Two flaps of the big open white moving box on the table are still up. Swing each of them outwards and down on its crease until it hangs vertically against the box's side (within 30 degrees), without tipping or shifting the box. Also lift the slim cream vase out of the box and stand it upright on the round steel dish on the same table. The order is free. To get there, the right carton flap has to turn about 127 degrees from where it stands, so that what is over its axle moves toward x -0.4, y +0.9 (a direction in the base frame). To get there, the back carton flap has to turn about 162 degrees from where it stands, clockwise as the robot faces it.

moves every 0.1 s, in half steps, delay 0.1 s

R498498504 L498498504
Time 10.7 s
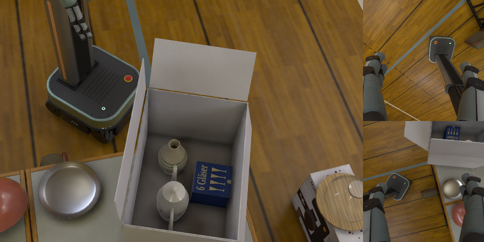C560 R447816519541591502502501400126t500425646i512574647m488574647e358804538 L530854688500600500447500415126t500575645i512426647m488426647e498779760

R499500502
R503506495497502501500
R508516484494502499500 L497500501
R515528474491504500500
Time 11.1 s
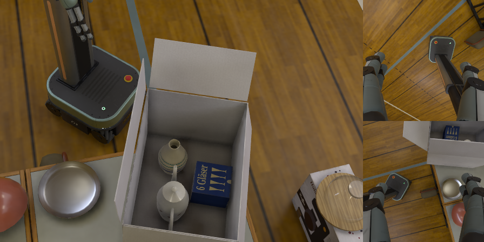C560 R447817518541591500501500400126t500425646i512574647m488574647e358804538 L530854689500600500447500415126t500575645i512426647m488426647e499780760

R522536466487506498500
R529542461485508499500
R540546457482508495500e531550475 L499498502
R540544462480510494500e541566469
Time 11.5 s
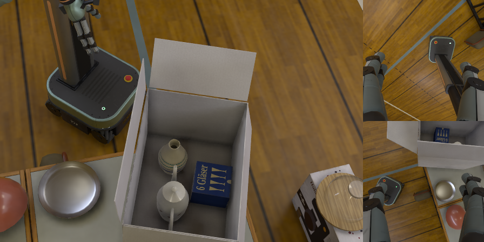C560 R453826509541590490496490401126t500425646i512574647m488574647e363814533 L530854688500600500447500415126t500575645i512426647m488426647e498779760

R544540466481510493500e543574473
R541534467481510493500e540562480
R539530473484510492500e539558486
R532522481486510493500e532548490
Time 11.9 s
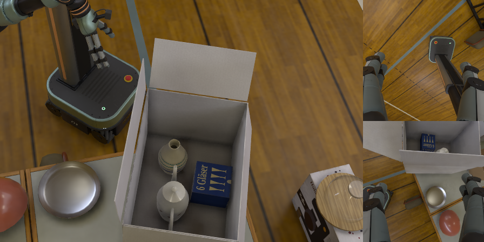C560 R463835501545586475488478403126t500425646i512574647m488574647e371828527 L530854688500600500447500415126t500575645i512426647m488426647e498779760

R524514488490508493500e525536495
R516508495494504495500e517524497
R504502500496502498500e510514498
R499498502e503506499
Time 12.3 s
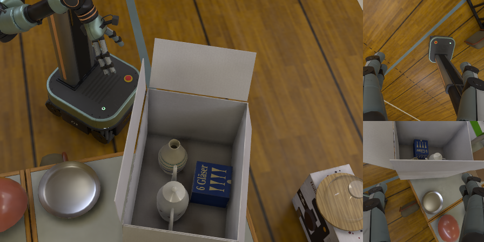C560 R469838498547582467483472405126t500425646i512574647m488574647e377836526 L530854688500600500447500415126t500575645i512426647m488426647e498779760

R496498503498500499500e500500500
Re500500500
hold
hold
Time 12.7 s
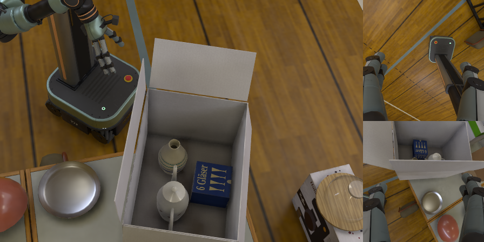C560 R468838498547581467482471406126t500425646i512574647m488574647e377837526 L530854688500600500447500415126t500575645i512426647m488426647e498779760

hold
R495496504
hold
hold
hold
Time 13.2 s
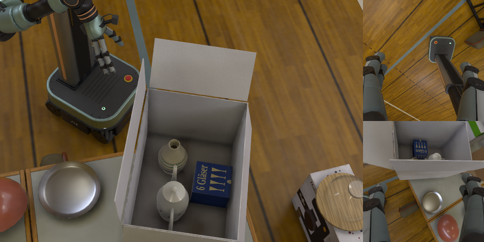C560 R468838498547581467482472406126t500425646i512574647m488574647e376835526 L530854688500600500447500415126t500575645i512426647m488426647e498779760

hold
R514500494496502498500
R531502484494504495500
R549504475492506494500
R558502471492508494500
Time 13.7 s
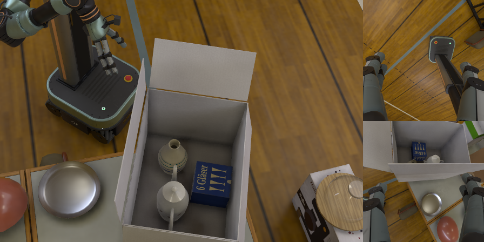C560 R471838497549580464481470407126t500425646i512574647m488574647e384844525 L530853689500600500447500415126t500575645i512426647m488426647e498779760

R567504469492506494500
R568508468493506496500
R570524468497506501500
R572540469501504507500
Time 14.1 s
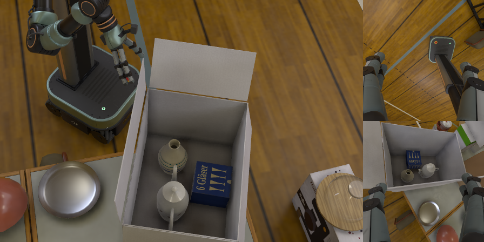C560 R486839489550576458475467409126t500425646i512574647m488574647e410858527 L530854688500600500447500415126t500575645i512426647m488426647e498779760

R566556471504500513500
R558566471510500516500
R538572470513500518500
R517572471517498520500
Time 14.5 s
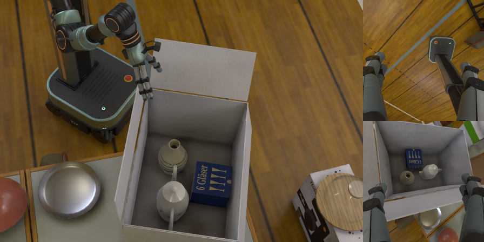C560 R500851482543582462477469408126t500425646i512574647m488574647e431862535 L530854689500600500447500415126t500575645i512426647m488426647e498780760

R496560478516500517500
R484542487512502513500
R485522494505502507500
hold
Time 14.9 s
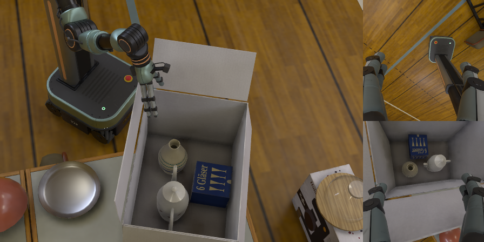C560 R501865477532591472481477405126t500425646i512574647m488574647e436860536 L530854688500600500447500415126t500575645i512426647m488426647e498780760

hold
hold
hold
hold
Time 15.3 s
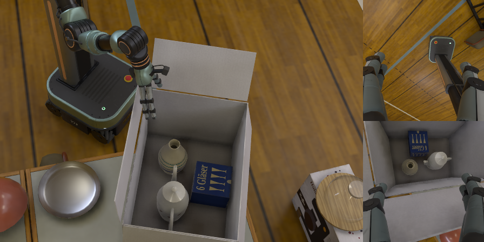C560 R501866477531591472481477405126t500425646i512574647m488574647e436860536 L530854689500600500447500415126t500575645i512426647m488426647e498780760

R475504501497500501500
R450510501493502501500
R437512499490504502500
R434512493492504503500
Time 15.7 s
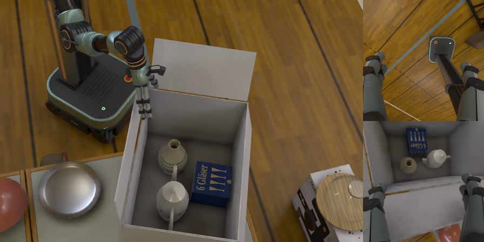C560 R496867477530590469480475405126t500425646i512574647m488574647e431863535 L530854688500600500447500415126t500575645i512426647m488426647e498780760

R429516484493504501500
R422520478493506501500
R421522471493506501500
R423522465494508499500
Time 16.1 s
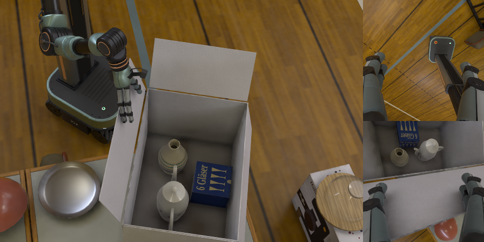C560 R481871474528589463477468408126t500425646i512574647m488574647e413866532 L530854689500600500447500415126t500575645i512426647m488426647e498780760

R425526462494508499500
R430528462493508501500
R436538463493506501500
R442550468493504501500
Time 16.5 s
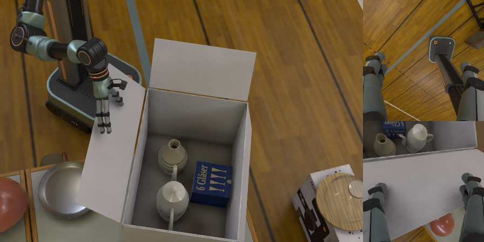C560 R465876465525586456472463411126t500425645i512574647m488574647e391861530 L530854688500600500447500415126t500575645i512426647m488426647e498780760

R456564480490504502500
R471574487490504502500
R487582495491502500500
R504580500490500497500
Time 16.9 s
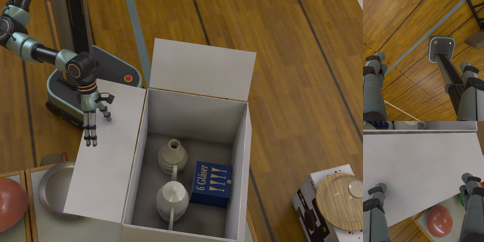C560 R456890459522584450470457415126t500425645i512574647m488574647e377857531 L530853688500600500447500415126t500575645i512426647m488426647e498779760

R521580504489500495500
R531576505492500494500
R545568505493500492500
R555558506494500490500
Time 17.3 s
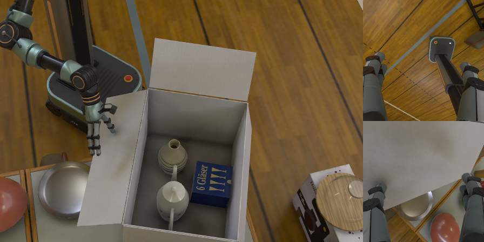C560 R460908459525580445468453418126t500425645i512574647m488574647e380869537 L530854688500600500447500415126t500575645i512426647m488426647e498779760

R557546507496500491500
R554534505496500491500
R532516503
R510504503
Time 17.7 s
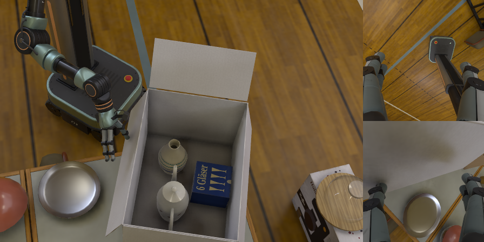C560 R472919460530576442465453419126t500425646i512574647m488574647e392881544 L530854688500600500447500415126t500575645i512426647m488426647e498779760

hold
hold
hold
R499498502
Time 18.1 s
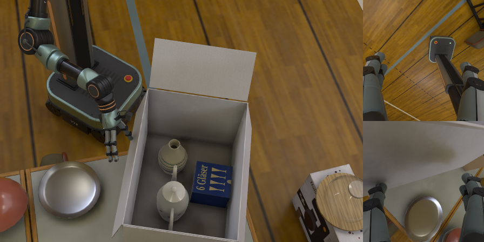C560 R473920460531575442465452419126t500425646i512574647m488574647e394882545 L530854689500600500447500415126t500575645i512426647m488426647e498780760

hold
R498496499
R497496501
hold
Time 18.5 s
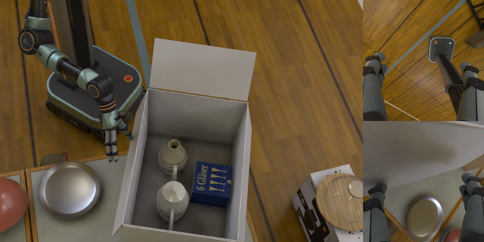C560 R473920460531575442465453419126t500425646i512574647m488574647e394882544 L530854688500600500447500415126t500575645i512426647m488426647e498779760

hold
R481470515t500504500i500496500m500496500
R467442533502500501500t500512500i500488500m500488500
R476424551t500512500i500489500m500489500
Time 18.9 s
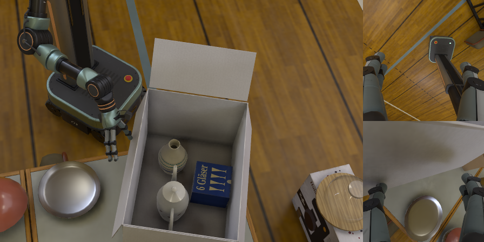C560 R472918461531575442464453420126t500426646i512573647m488573647e391881544 L530854688500600500447500415126t500575645i512426647m488426647e498779760

R498418562503498499500t500510499i500489499m500489499
R522416567505498496500t500507500i500489500m500489500
R539422569505500494500t500506500i500489500m500489500
R549428570506500492500t500505500i500489500m500489500
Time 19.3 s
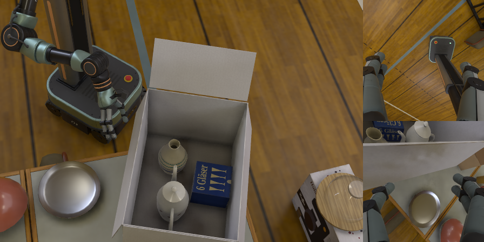C560 R471901473532576443465454418100t500440646i512557647m488557647e382873540 L529853689500600500447500415126t500575645i512426647m488426647e498780760

R554430570507498490500t500506500i500496500m500496500
R556438567508498488500t500507500i500496500m500496500
R562442568511496488500t500504500i500499500m500499500
R565448567512496486500t500503500i500493500m500493500
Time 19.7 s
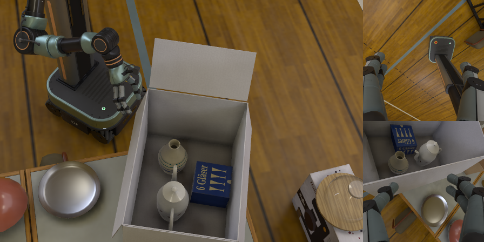C560 R483887488538576448462461416084t500447646i512548647m488548647e394878541 L530854688500600500447500415126t500575645i512426647m488426647e498779760

R566448568512494486500t500501500i500498500m500498500
R568450569514492485500t500502500i500498500m500498500
R565452562516492486500t500513499i500492499m500492499
R550462551515494488500t500503500i500501500m500501500
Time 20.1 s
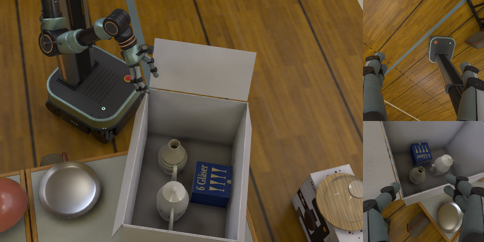C560 R498876503549576457462474411078t500450646i512545647m488545647e414884547 L530854689500600500447500415126t500575645i512426647m488426647e498779760

R535472538512494490500i500503500m500503500
R517484520
hold
hold
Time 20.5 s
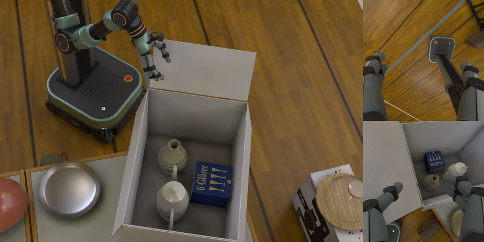C560 R507869512555576465465484408074t500454646i512545647m488545647e425884550 L530854689500600500447500415126t500575645i512426647m488426647e498780760

hold
hold
hold
R502514519504496497500
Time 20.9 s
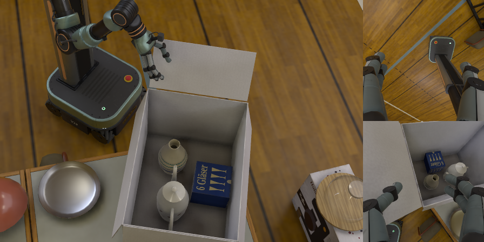C560 R507869511555576466465484408075t500453646i512546647m488546647e425884550 L530854689500600500447500415126t500575645i512426647m488426647e498780760

R504530536507494495500
R507538544509492496500
R508540549509490496500
R511548553510490494500
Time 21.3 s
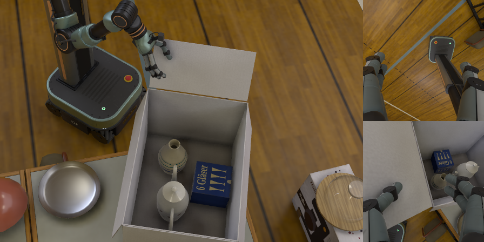C560 R509876519559576472469490406075t500453646i512546647m488546647e423888554 L530854689500600500447500415126t500575645i512426647m488426647e498780760

R513554558510490494500
R514556561510488494500
R513554563510488494500
R512556565507490495500
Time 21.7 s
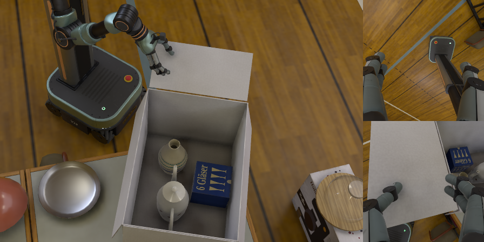C560 R512888532564575483477498403075t500453646i512546647m488546647e420895565 L530854689500600500447500415126t500575645i512426647m488426647e498779760

R511556562505490496500
R507562553505490496500
R504570540505492496500
R500576513503496499500
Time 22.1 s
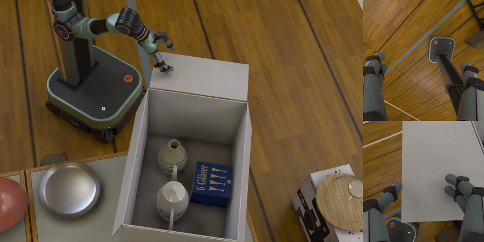C560 R515902545567573491484502401075t500453646i512546647m488546647e418902580 L530854689500600500447500415126t500575645i512426647m488426647e498779760

R497576487499500502500
R492574467496504503500
R491566453495506502500
R489554447494508504500
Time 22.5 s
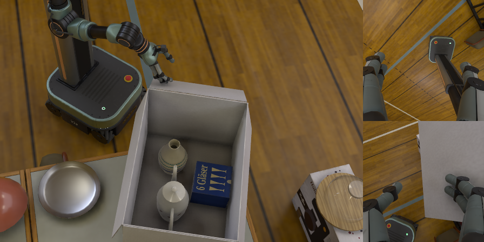C560 R514918541566574489483501401075t500453646i512546647m488546647e412904584 L530854689500600500447500415126t500575645i512426647m488426647e498779760

R490540450494508504500
R493520470
R496504491
Rm500501500
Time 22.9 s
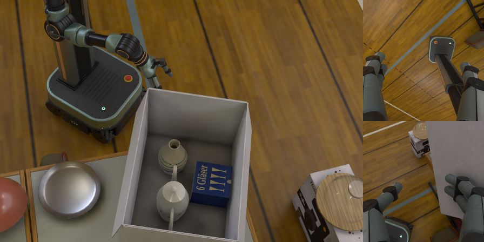C560 R513926532564575484479498402075t500453646i512546647m488546647e409903580 L530854689500600500447500415126t500575645i512426647m488426647e498779760

hold
R499492502
R499464511501500498500
R502432519504500497500
R502408514503502499500
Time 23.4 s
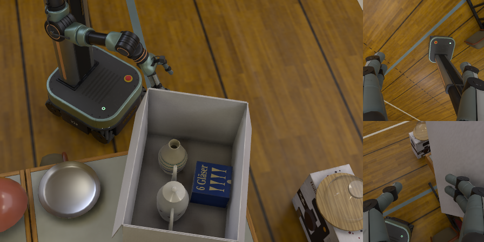C560 R513921534565574485479498402076t500453646i512546647m488546647e409903580 L530854689500600500447500415126t500575645i512426647m488426647e498779760

R504398500503504499500
R506398479500508500500
R508406457498510504500
R513422435498512504500
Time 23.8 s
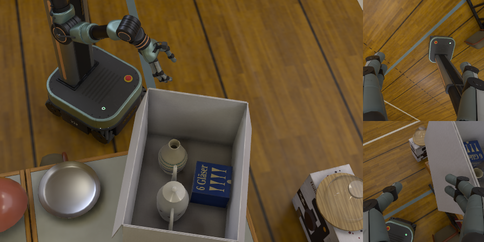C560 R515900532564574482474499403076t500453646i512546647m488546647e417900574 L530854689500600500447500415126t500575645i512426647m488426647e498779760

R515442418497514505500
R516468407497514505500
R516486403499514506500
R515502400501514507500
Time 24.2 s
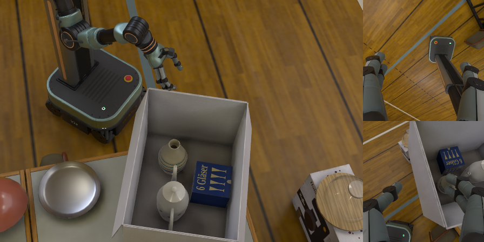C560 R519890513559577475465496406076t500453646i512546647m488546647e427891561 L530854689500600500447500415126t500575645i512426647m488426647e498779760

R516510398501512507500
R513522404504510506500
R510528411505508507500
R507526429504506505500
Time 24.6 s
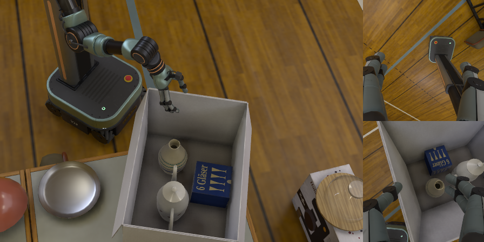C560 R523893491552581473457497410076t500453646i512546647m488546647e434881551 L530854689500600500447500415126t500575645i512426647m488426647e498780760

R503518454503504504500
R499510479
R498500495
hold
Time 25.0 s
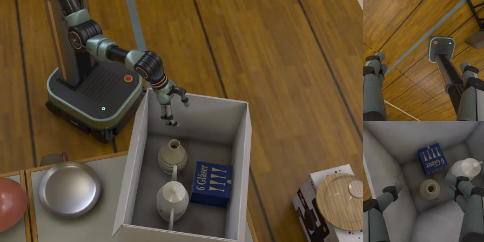C560 R524897483549583474455498410076t500453646i512546647m488546647e438875547 L530854688500600500447500415126t500575645i512426647m488426647e498780760

hold
R497500501 L497500501
R497510501e502508501 L497510501e504508497
R497526501e502524501 L497524501e503526499
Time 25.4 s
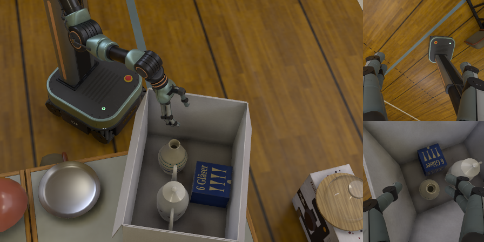C560 R524897483549583473455498411076t500453646i512546647m488546647e438875547 L530854688500600500447500415126t500575645i512426647m488426647e498780760

R497540501e502538501 L498540504e504540500
R499546502e502544501 L498548504e506548501
R499546502e502542501 L499548502e506548501
R497542501e502540501 L497542501e501540498
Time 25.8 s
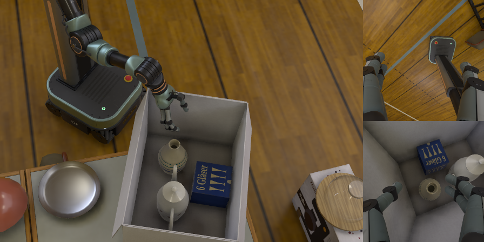C560 R524907483549583473455498411076t500453646i512546647m488546647e438882547 L530863689500600500447500415126t500575645i512426647m488426647e499788761

R497528501e504536497 L496528503e490524493
R497510501e504520497 Le488508492
hold
hold
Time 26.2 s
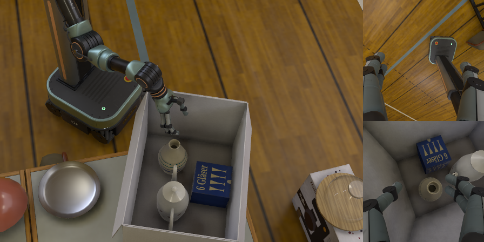C560 R524912483549583473455498410076t500453646i512546647m488546647e438890547 L530868689500600500447500415126t500575645i512426647m488426647e498795760

hold
L497502501
R498504499502500501500t500504500i500496500m500496500
R497524487505500503500t500505500
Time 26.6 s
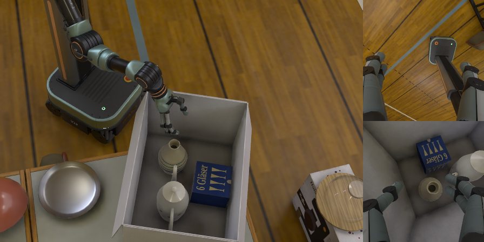C560 R524912483549583473455498411076t500453646i512546647m488546647e438890547 L530869688500600500447500415126t500575645i512426647m488426647e498794760

R498548477508500506500t500502500i500497500m500497500
R497566471508500511500t500503500i500497500m500497500
R495574475508498511500t500510499i500492500m500492500
R493566483506500510500t500503500i500498500m500498500
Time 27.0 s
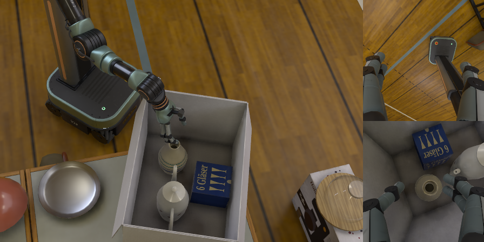C560 R523924478544587478456500410067t500458646i512541647m488542647e441886546 L530869688500600500447500415126t500575645i512426647m488426647e498794760

R492558489504500509500t500509498i500492499m500492499
R494544495503500508500t500498500i500501500m500499500
R495536497502502505500t500498500i500500501m500499500
R494532499500502504500t500497501i500502501
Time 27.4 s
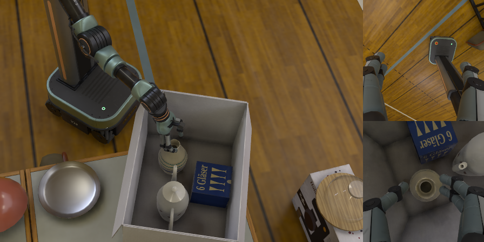C560 R522936475539590482456501410056t500464645i512536646m488536646e446880545 L530869688500600500447500415126t500575645i512426647m488426647e498794760

R496528500501502503500t500500501i500499500m500499500
R496522503503502504500t500501500
R496518503
R495510504
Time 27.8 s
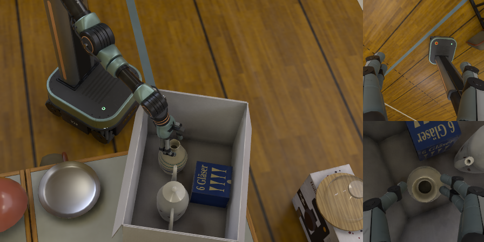C560 R522942475536592483455501411057t500463646i512537647m488536646e449876544 L530869688500600500447500415126t500575645i512426647m488426647e498794760

hold
hold
Rt500504500i500496500m500496500
Rt500505500i500495500m500495500
Rt500505500i500495500m500495500
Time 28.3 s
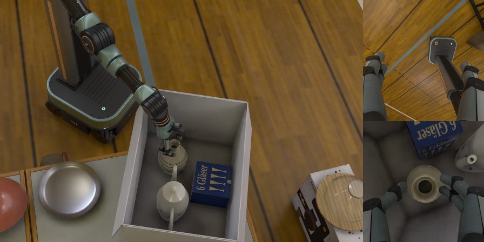C560 R522943475536592482455501411055t500464645i512536647m488535646e449875544 L530869688500600500447500415126t500575645i512426647m488426647e498794760

Rt500505500i500495500m500495500
Rt500505500i500495500m500495500
Rt500505500i500495500m500495500
Rt500505500i500495500m500495500
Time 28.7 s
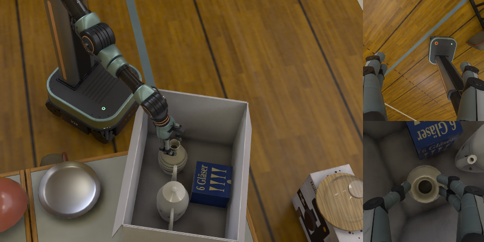C560 R522943475536592482455501411042t500470645i512530647m488529647e449875544 L530869688500600500447500415126t500575645i512426647m488426647e498794760

Rt500505500i500495500m500495500
Rt500505500i500495500m500495500
Rt500505500i500495500m500501500
Rt500505500i500495500m500501500
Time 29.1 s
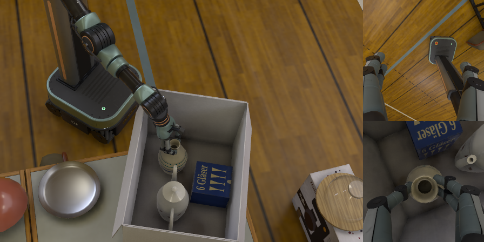C560 R522943475536592482455501411031t500476645i512524647m488524647e449875544 L530869688500600500447500415126t500575645i512426647m488426647e498794760

Rt500499500i500495500
Rt500504499i500497499m500495499
Rt500512496i500491497m500489497
Rt500517494i500489496m500487497
Rt500515494i500489496
Rt500515494i500489496
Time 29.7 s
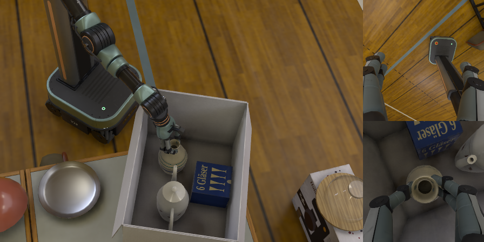C560 R522944475535592482455501411025t500480645i512520646m488524647e449875544 L530869688500600500447500415126t500575645i512426647m488426647e498794760

Rm500487496
hold
R497496501500500500500
hold
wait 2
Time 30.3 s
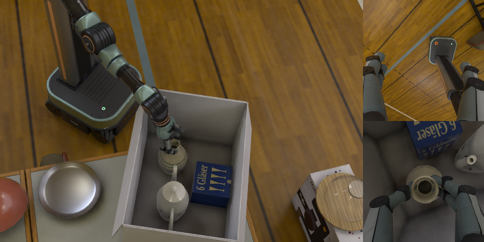C560 R522944475535592483455500411025t500480645i512520646m488524646e449874544 L530869688500600500447500415126t500575645i512426647m488426647e498794760

hold
R495496504
hold
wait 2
R495468502500494500500
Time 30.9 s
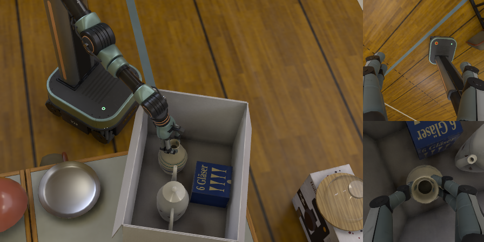C560 R522944475535592482455500411025t500480645i512520646m488524646e449875544 L530869688500600500447500415126t500575645i512426647m488426647e498794760

R495438502500488500500
R496418503500484500500t500517494i500488496m500486496
R495412506500484500500t500519492i500486495m500484495
R495396504500486500500t500521491i500485494m500482494
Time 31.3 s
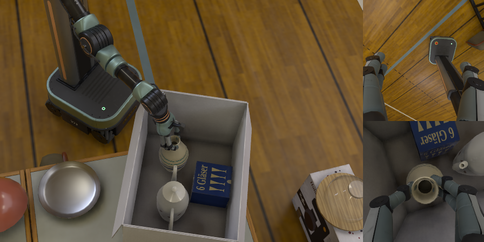C560 R522934475536592485461500408025t500480645i512519646m488524646e447877543 L530869688500600500447500415126t500575645i512426647m488426647e498794760

R495392504500488500500
R495386502500490500500i500485495
R490384497500492500500
R487384495500492500500
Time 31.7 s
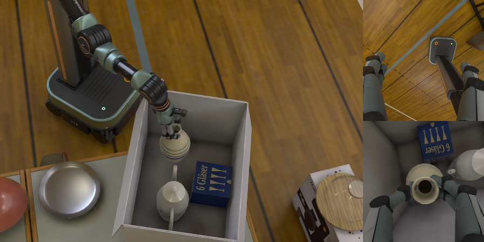C560 R521911476537592488470500405024t500480645i512519646m488524646e446873541 L530869688500600500447500415126t500575645i512426647m488426647e498794760

R482388495500492500500
R479386496500492500500
R475388496500494500500
R471390494500494500500
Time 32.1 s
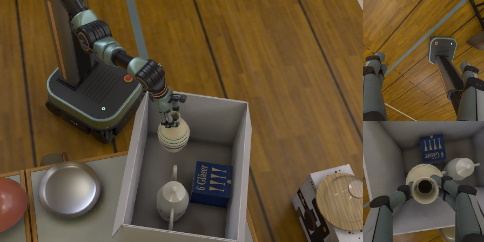C560 R518887474538592490476500403024t500480645i512519646m488524646e448862537 L530869688500600500447500415126t500575645i512426647m488426647e498794760

R466392492500494500500
R456394489500496500500
R447400484500496500500
R436412476
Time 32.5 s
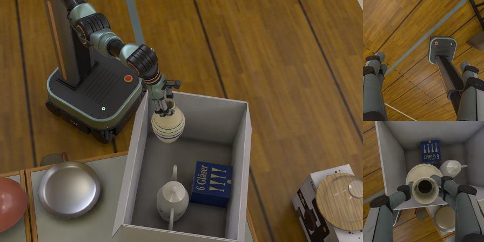C560 R511865472539592492480500402024t500480645i512519646m488524646e447848533 L530869688500600500447500415126t500575645i512426647m488426647e498794760

R425426466499500497500
R416448457499502497500
R408468451500504500500
R406490452500508500500
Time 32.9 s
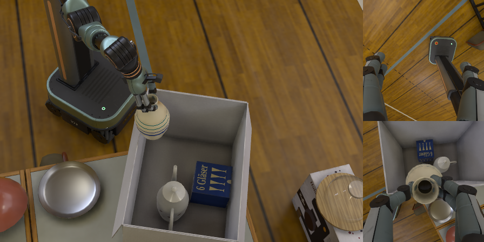C560 R496849464540591492480500402024t500480645i512519646m488524646e440836529 L530869688500600500447500415126t500575645i512426647m488426647e498794760

R405508453499512502500
R409530458499514502500
R414548462501516503500
R422560469499516502500
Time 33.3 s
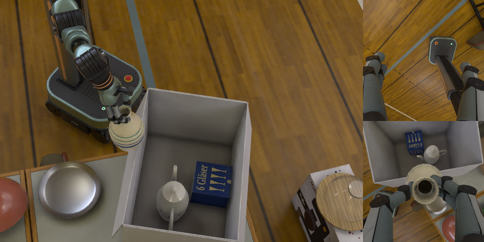C560 R476851453538592489472500404024t500480645i512519646m488524646e430837525 L530869688500600500447500415126t500575645i512426647m488426647e498794760

R427570476499518502500
R430578482500518500500
R432582488500516500500
R433584490500516500500
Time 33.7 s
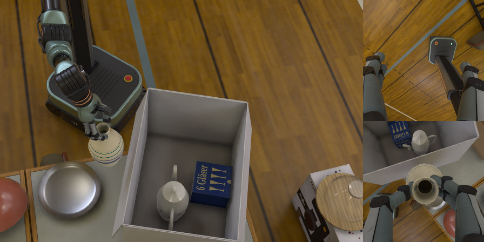C560 R460867446535592484460500408024t500480645i512519646m488524646e416851522 L530869688500600500447500415126t500575645i512426647m488426647e498794760

R437582492500518500500
R437584495500516500500
R438584498500516500500
R439584500499516497500
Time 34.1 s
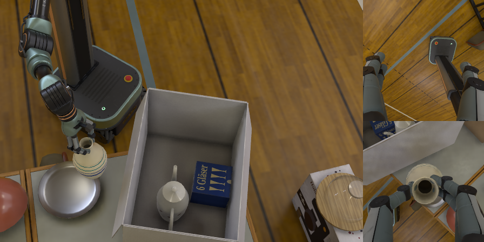C560 R446887444533592480449499414024t500480645i512519646m488524646e398862524 L530869688500600500447500415126t500575645i512426647m488426647e498794760

R440584503499516497500
R442588504500516500500
R445590506500514500500
R451592508500514500500
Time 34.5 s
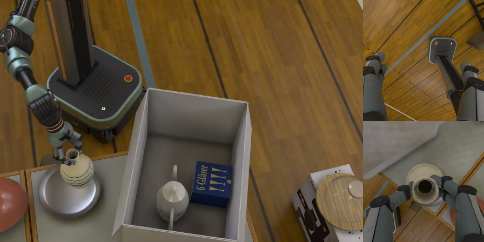C560 R433907443531592476439500421024t500480645i512519646m488524646e380864528 L530868688500600500447500415126t500575645i512426647m488426647e498794760

R456590511500512500500
R469578513500510500500
R478560511500508500500
R489530508
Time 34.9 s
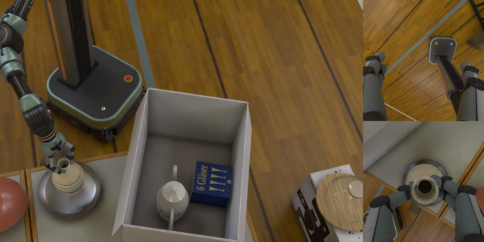C560 R424927444528592474432500427024t500480645i512519646m488524646e373866531 L530869688500600500447500415126t500575645i512426647m488426647e498794760

R495506504499502502500
hold
hold
R500494504
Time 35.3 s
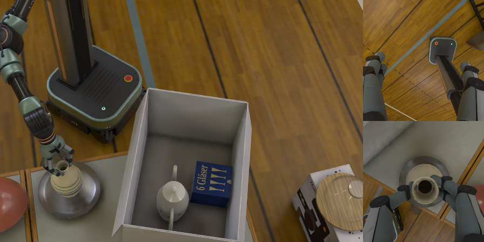C560 R423932445527592473430499428024t500480645i512519646m488524646e373867532 L530869688500600500447500415126t500575645i512426647m488426647e498794760

hold
R500494504
R502494505
hold
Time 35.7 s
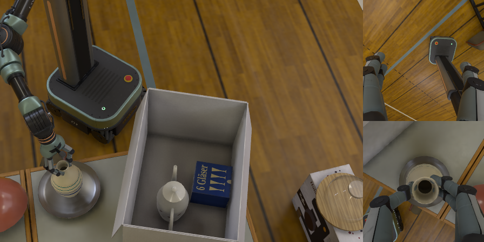C560 R423932445527592473430500428024t500480645i512519646m488524646e373867532 L530869688500600500447500415126t500575645i512426647m488426647e498794760

hold
hold
R498506504
R498520504501502498500
R498524504499504497500
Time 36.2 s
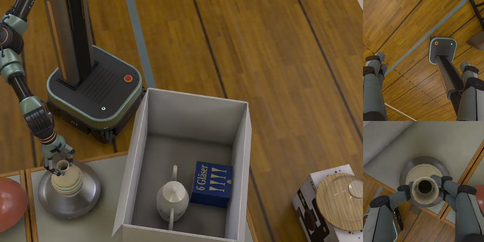C560 R423933445527592473430499428024t500480645i512519646m488524646e373868532 L530869688500600500447500415126t500575645i512426647m488426647e498794760

R497524505
R497522505498502499500
R497522505
R497522505500504500500
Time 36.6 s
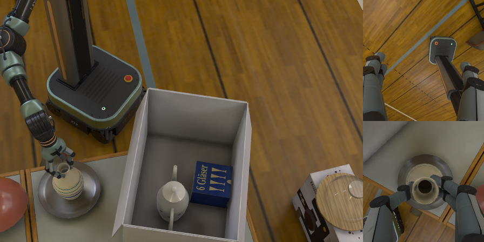C560 R423939445528592472429500430024t500480645i512519646m488524646e374872533 L530869688500600500447500415126t500575645i512426647m488426647e498794760

R499520506
R499510506
hold
hold
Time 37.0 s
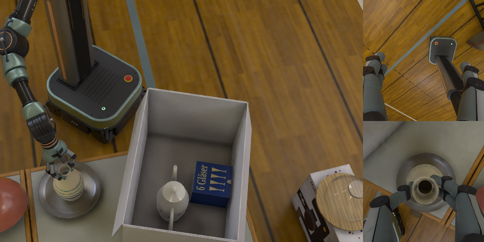C560 R423943446528592471428500431024t500480645i512519646m488524646e375874534 L530869688500600500447500415126t500575645i512426647m488426647e498794760

hold
R499496502500500500500
hold
hold
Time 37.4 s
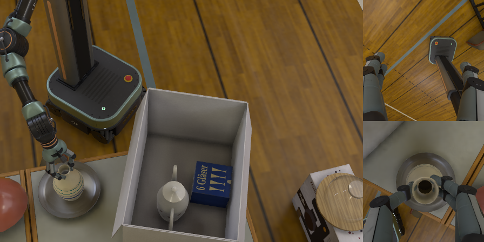C560 R423943446527592471428500431024t500480645i512519646m488524646e375874534 L530869688500600500447500415126t500575645i512426647m488426647e498794760

hold
hold
R498494504
hold
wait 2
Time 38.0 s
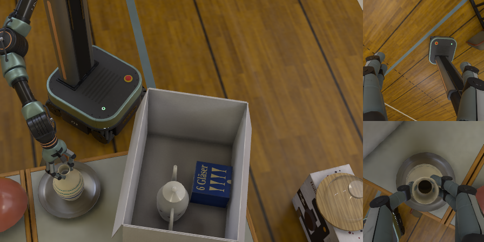C560 R423943446527592471428500431024t500480645i512519646m488524646e375874534 L530869688500600500447500415126t500575645i512426647m488426647e498794760

R501496503t500515494i500489496m500486495
Rt500505498i500496499m500495499
Rt500499500i500501500m500501500
Rt500498500i500502500m500502500
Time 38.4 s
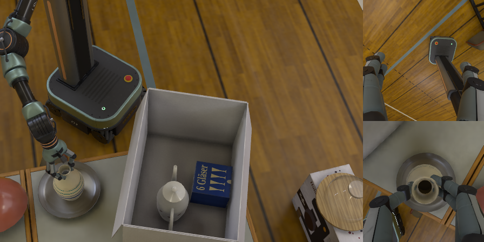C560 R423943446527592471428500431026t500479645i512519646m488524646e375874534 L530869688500600500447500415126t500575645i512426647m488426647e498794760

Rt500498500i500503500m500503500
Rt500497500i500504500m500504500
Rt500487500i500514500m500511500
Rt500487500i500517499
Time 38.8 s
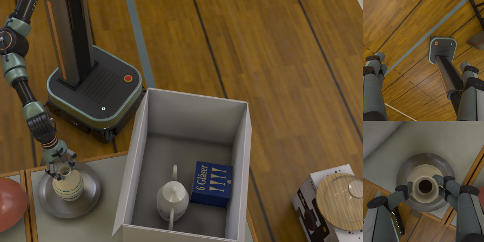C560 R423943446527592471428500431034t500475645i512524647m488528647e375874534 L530869688500600500447500415126t500575645i512426647m488426647e498794760

Rt500490500i500516499m500506500
Ri500505500
R499494502t500495500i500502500m500503500
R496474503500502500500t500488500i500508500m500511500
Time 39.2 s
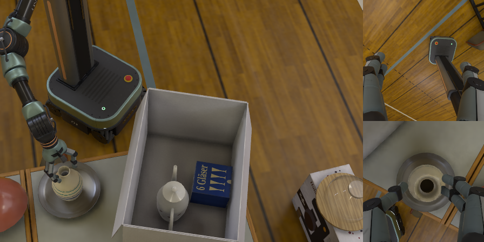C560 R423943446527592471428500431057t500464645i512539646m488536647e375874534 L530869688500600500447500415126t500575645i512426647m488426647e498794760

R496452503500504500500t500482500i500515500m500518500
R502434501497504501500
R508422497496504503500
R511414492494504504500i500503500
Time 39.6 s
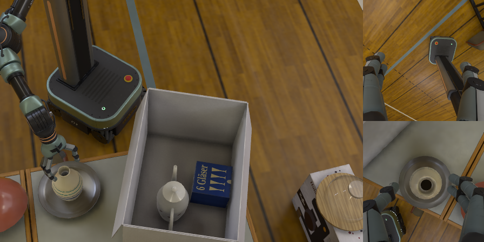C560 R423932445526592469426499433089t500447645i512552646m488552647e371867533 L530869688500600500447500415126t500575645i512426647m488426647e498794760

R515410488494504504500m500501500
R514422489494504504500
R510442494495502502500
R504468497
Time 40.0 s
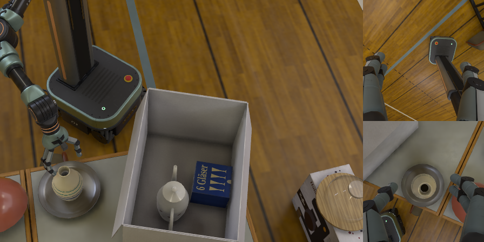C560 R427915443522591465424494435092t500445645i512554647m488554647e370859530 L530869688500600500447500415126t500575645i512426647m488426647e498794760

hold
R498498504 L498498504
hold
hold
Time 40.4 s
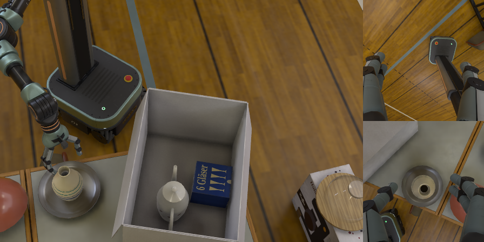C560 R427913442522591464424493435092t500445645i512554647m488554647e370857530 L530869688500600500447500415126t500575645i512426647m488426647e498794760

hold
hold
hold
hold
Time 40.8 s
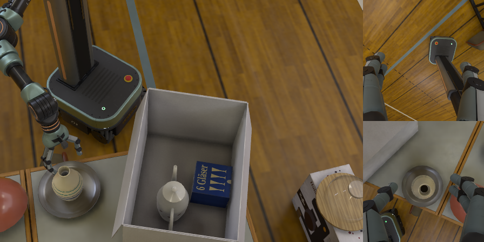C560 R427913442522591464424493435092t500445645i512554647m488554647e370857530 L530869688500600500447500415126t500575645i512426647m488426647e498794760

hold
hold
hold
hold
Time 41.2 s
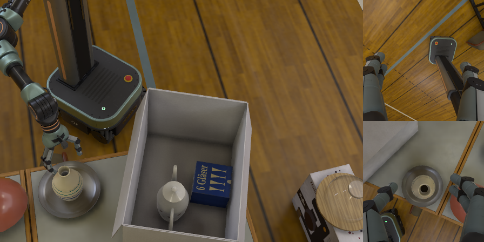C560 R427913442523591464424493435092t500445645i512554647m488554647e370857530 L530869688500600500447500415126t500575645i512426647m488426647e498794760

done
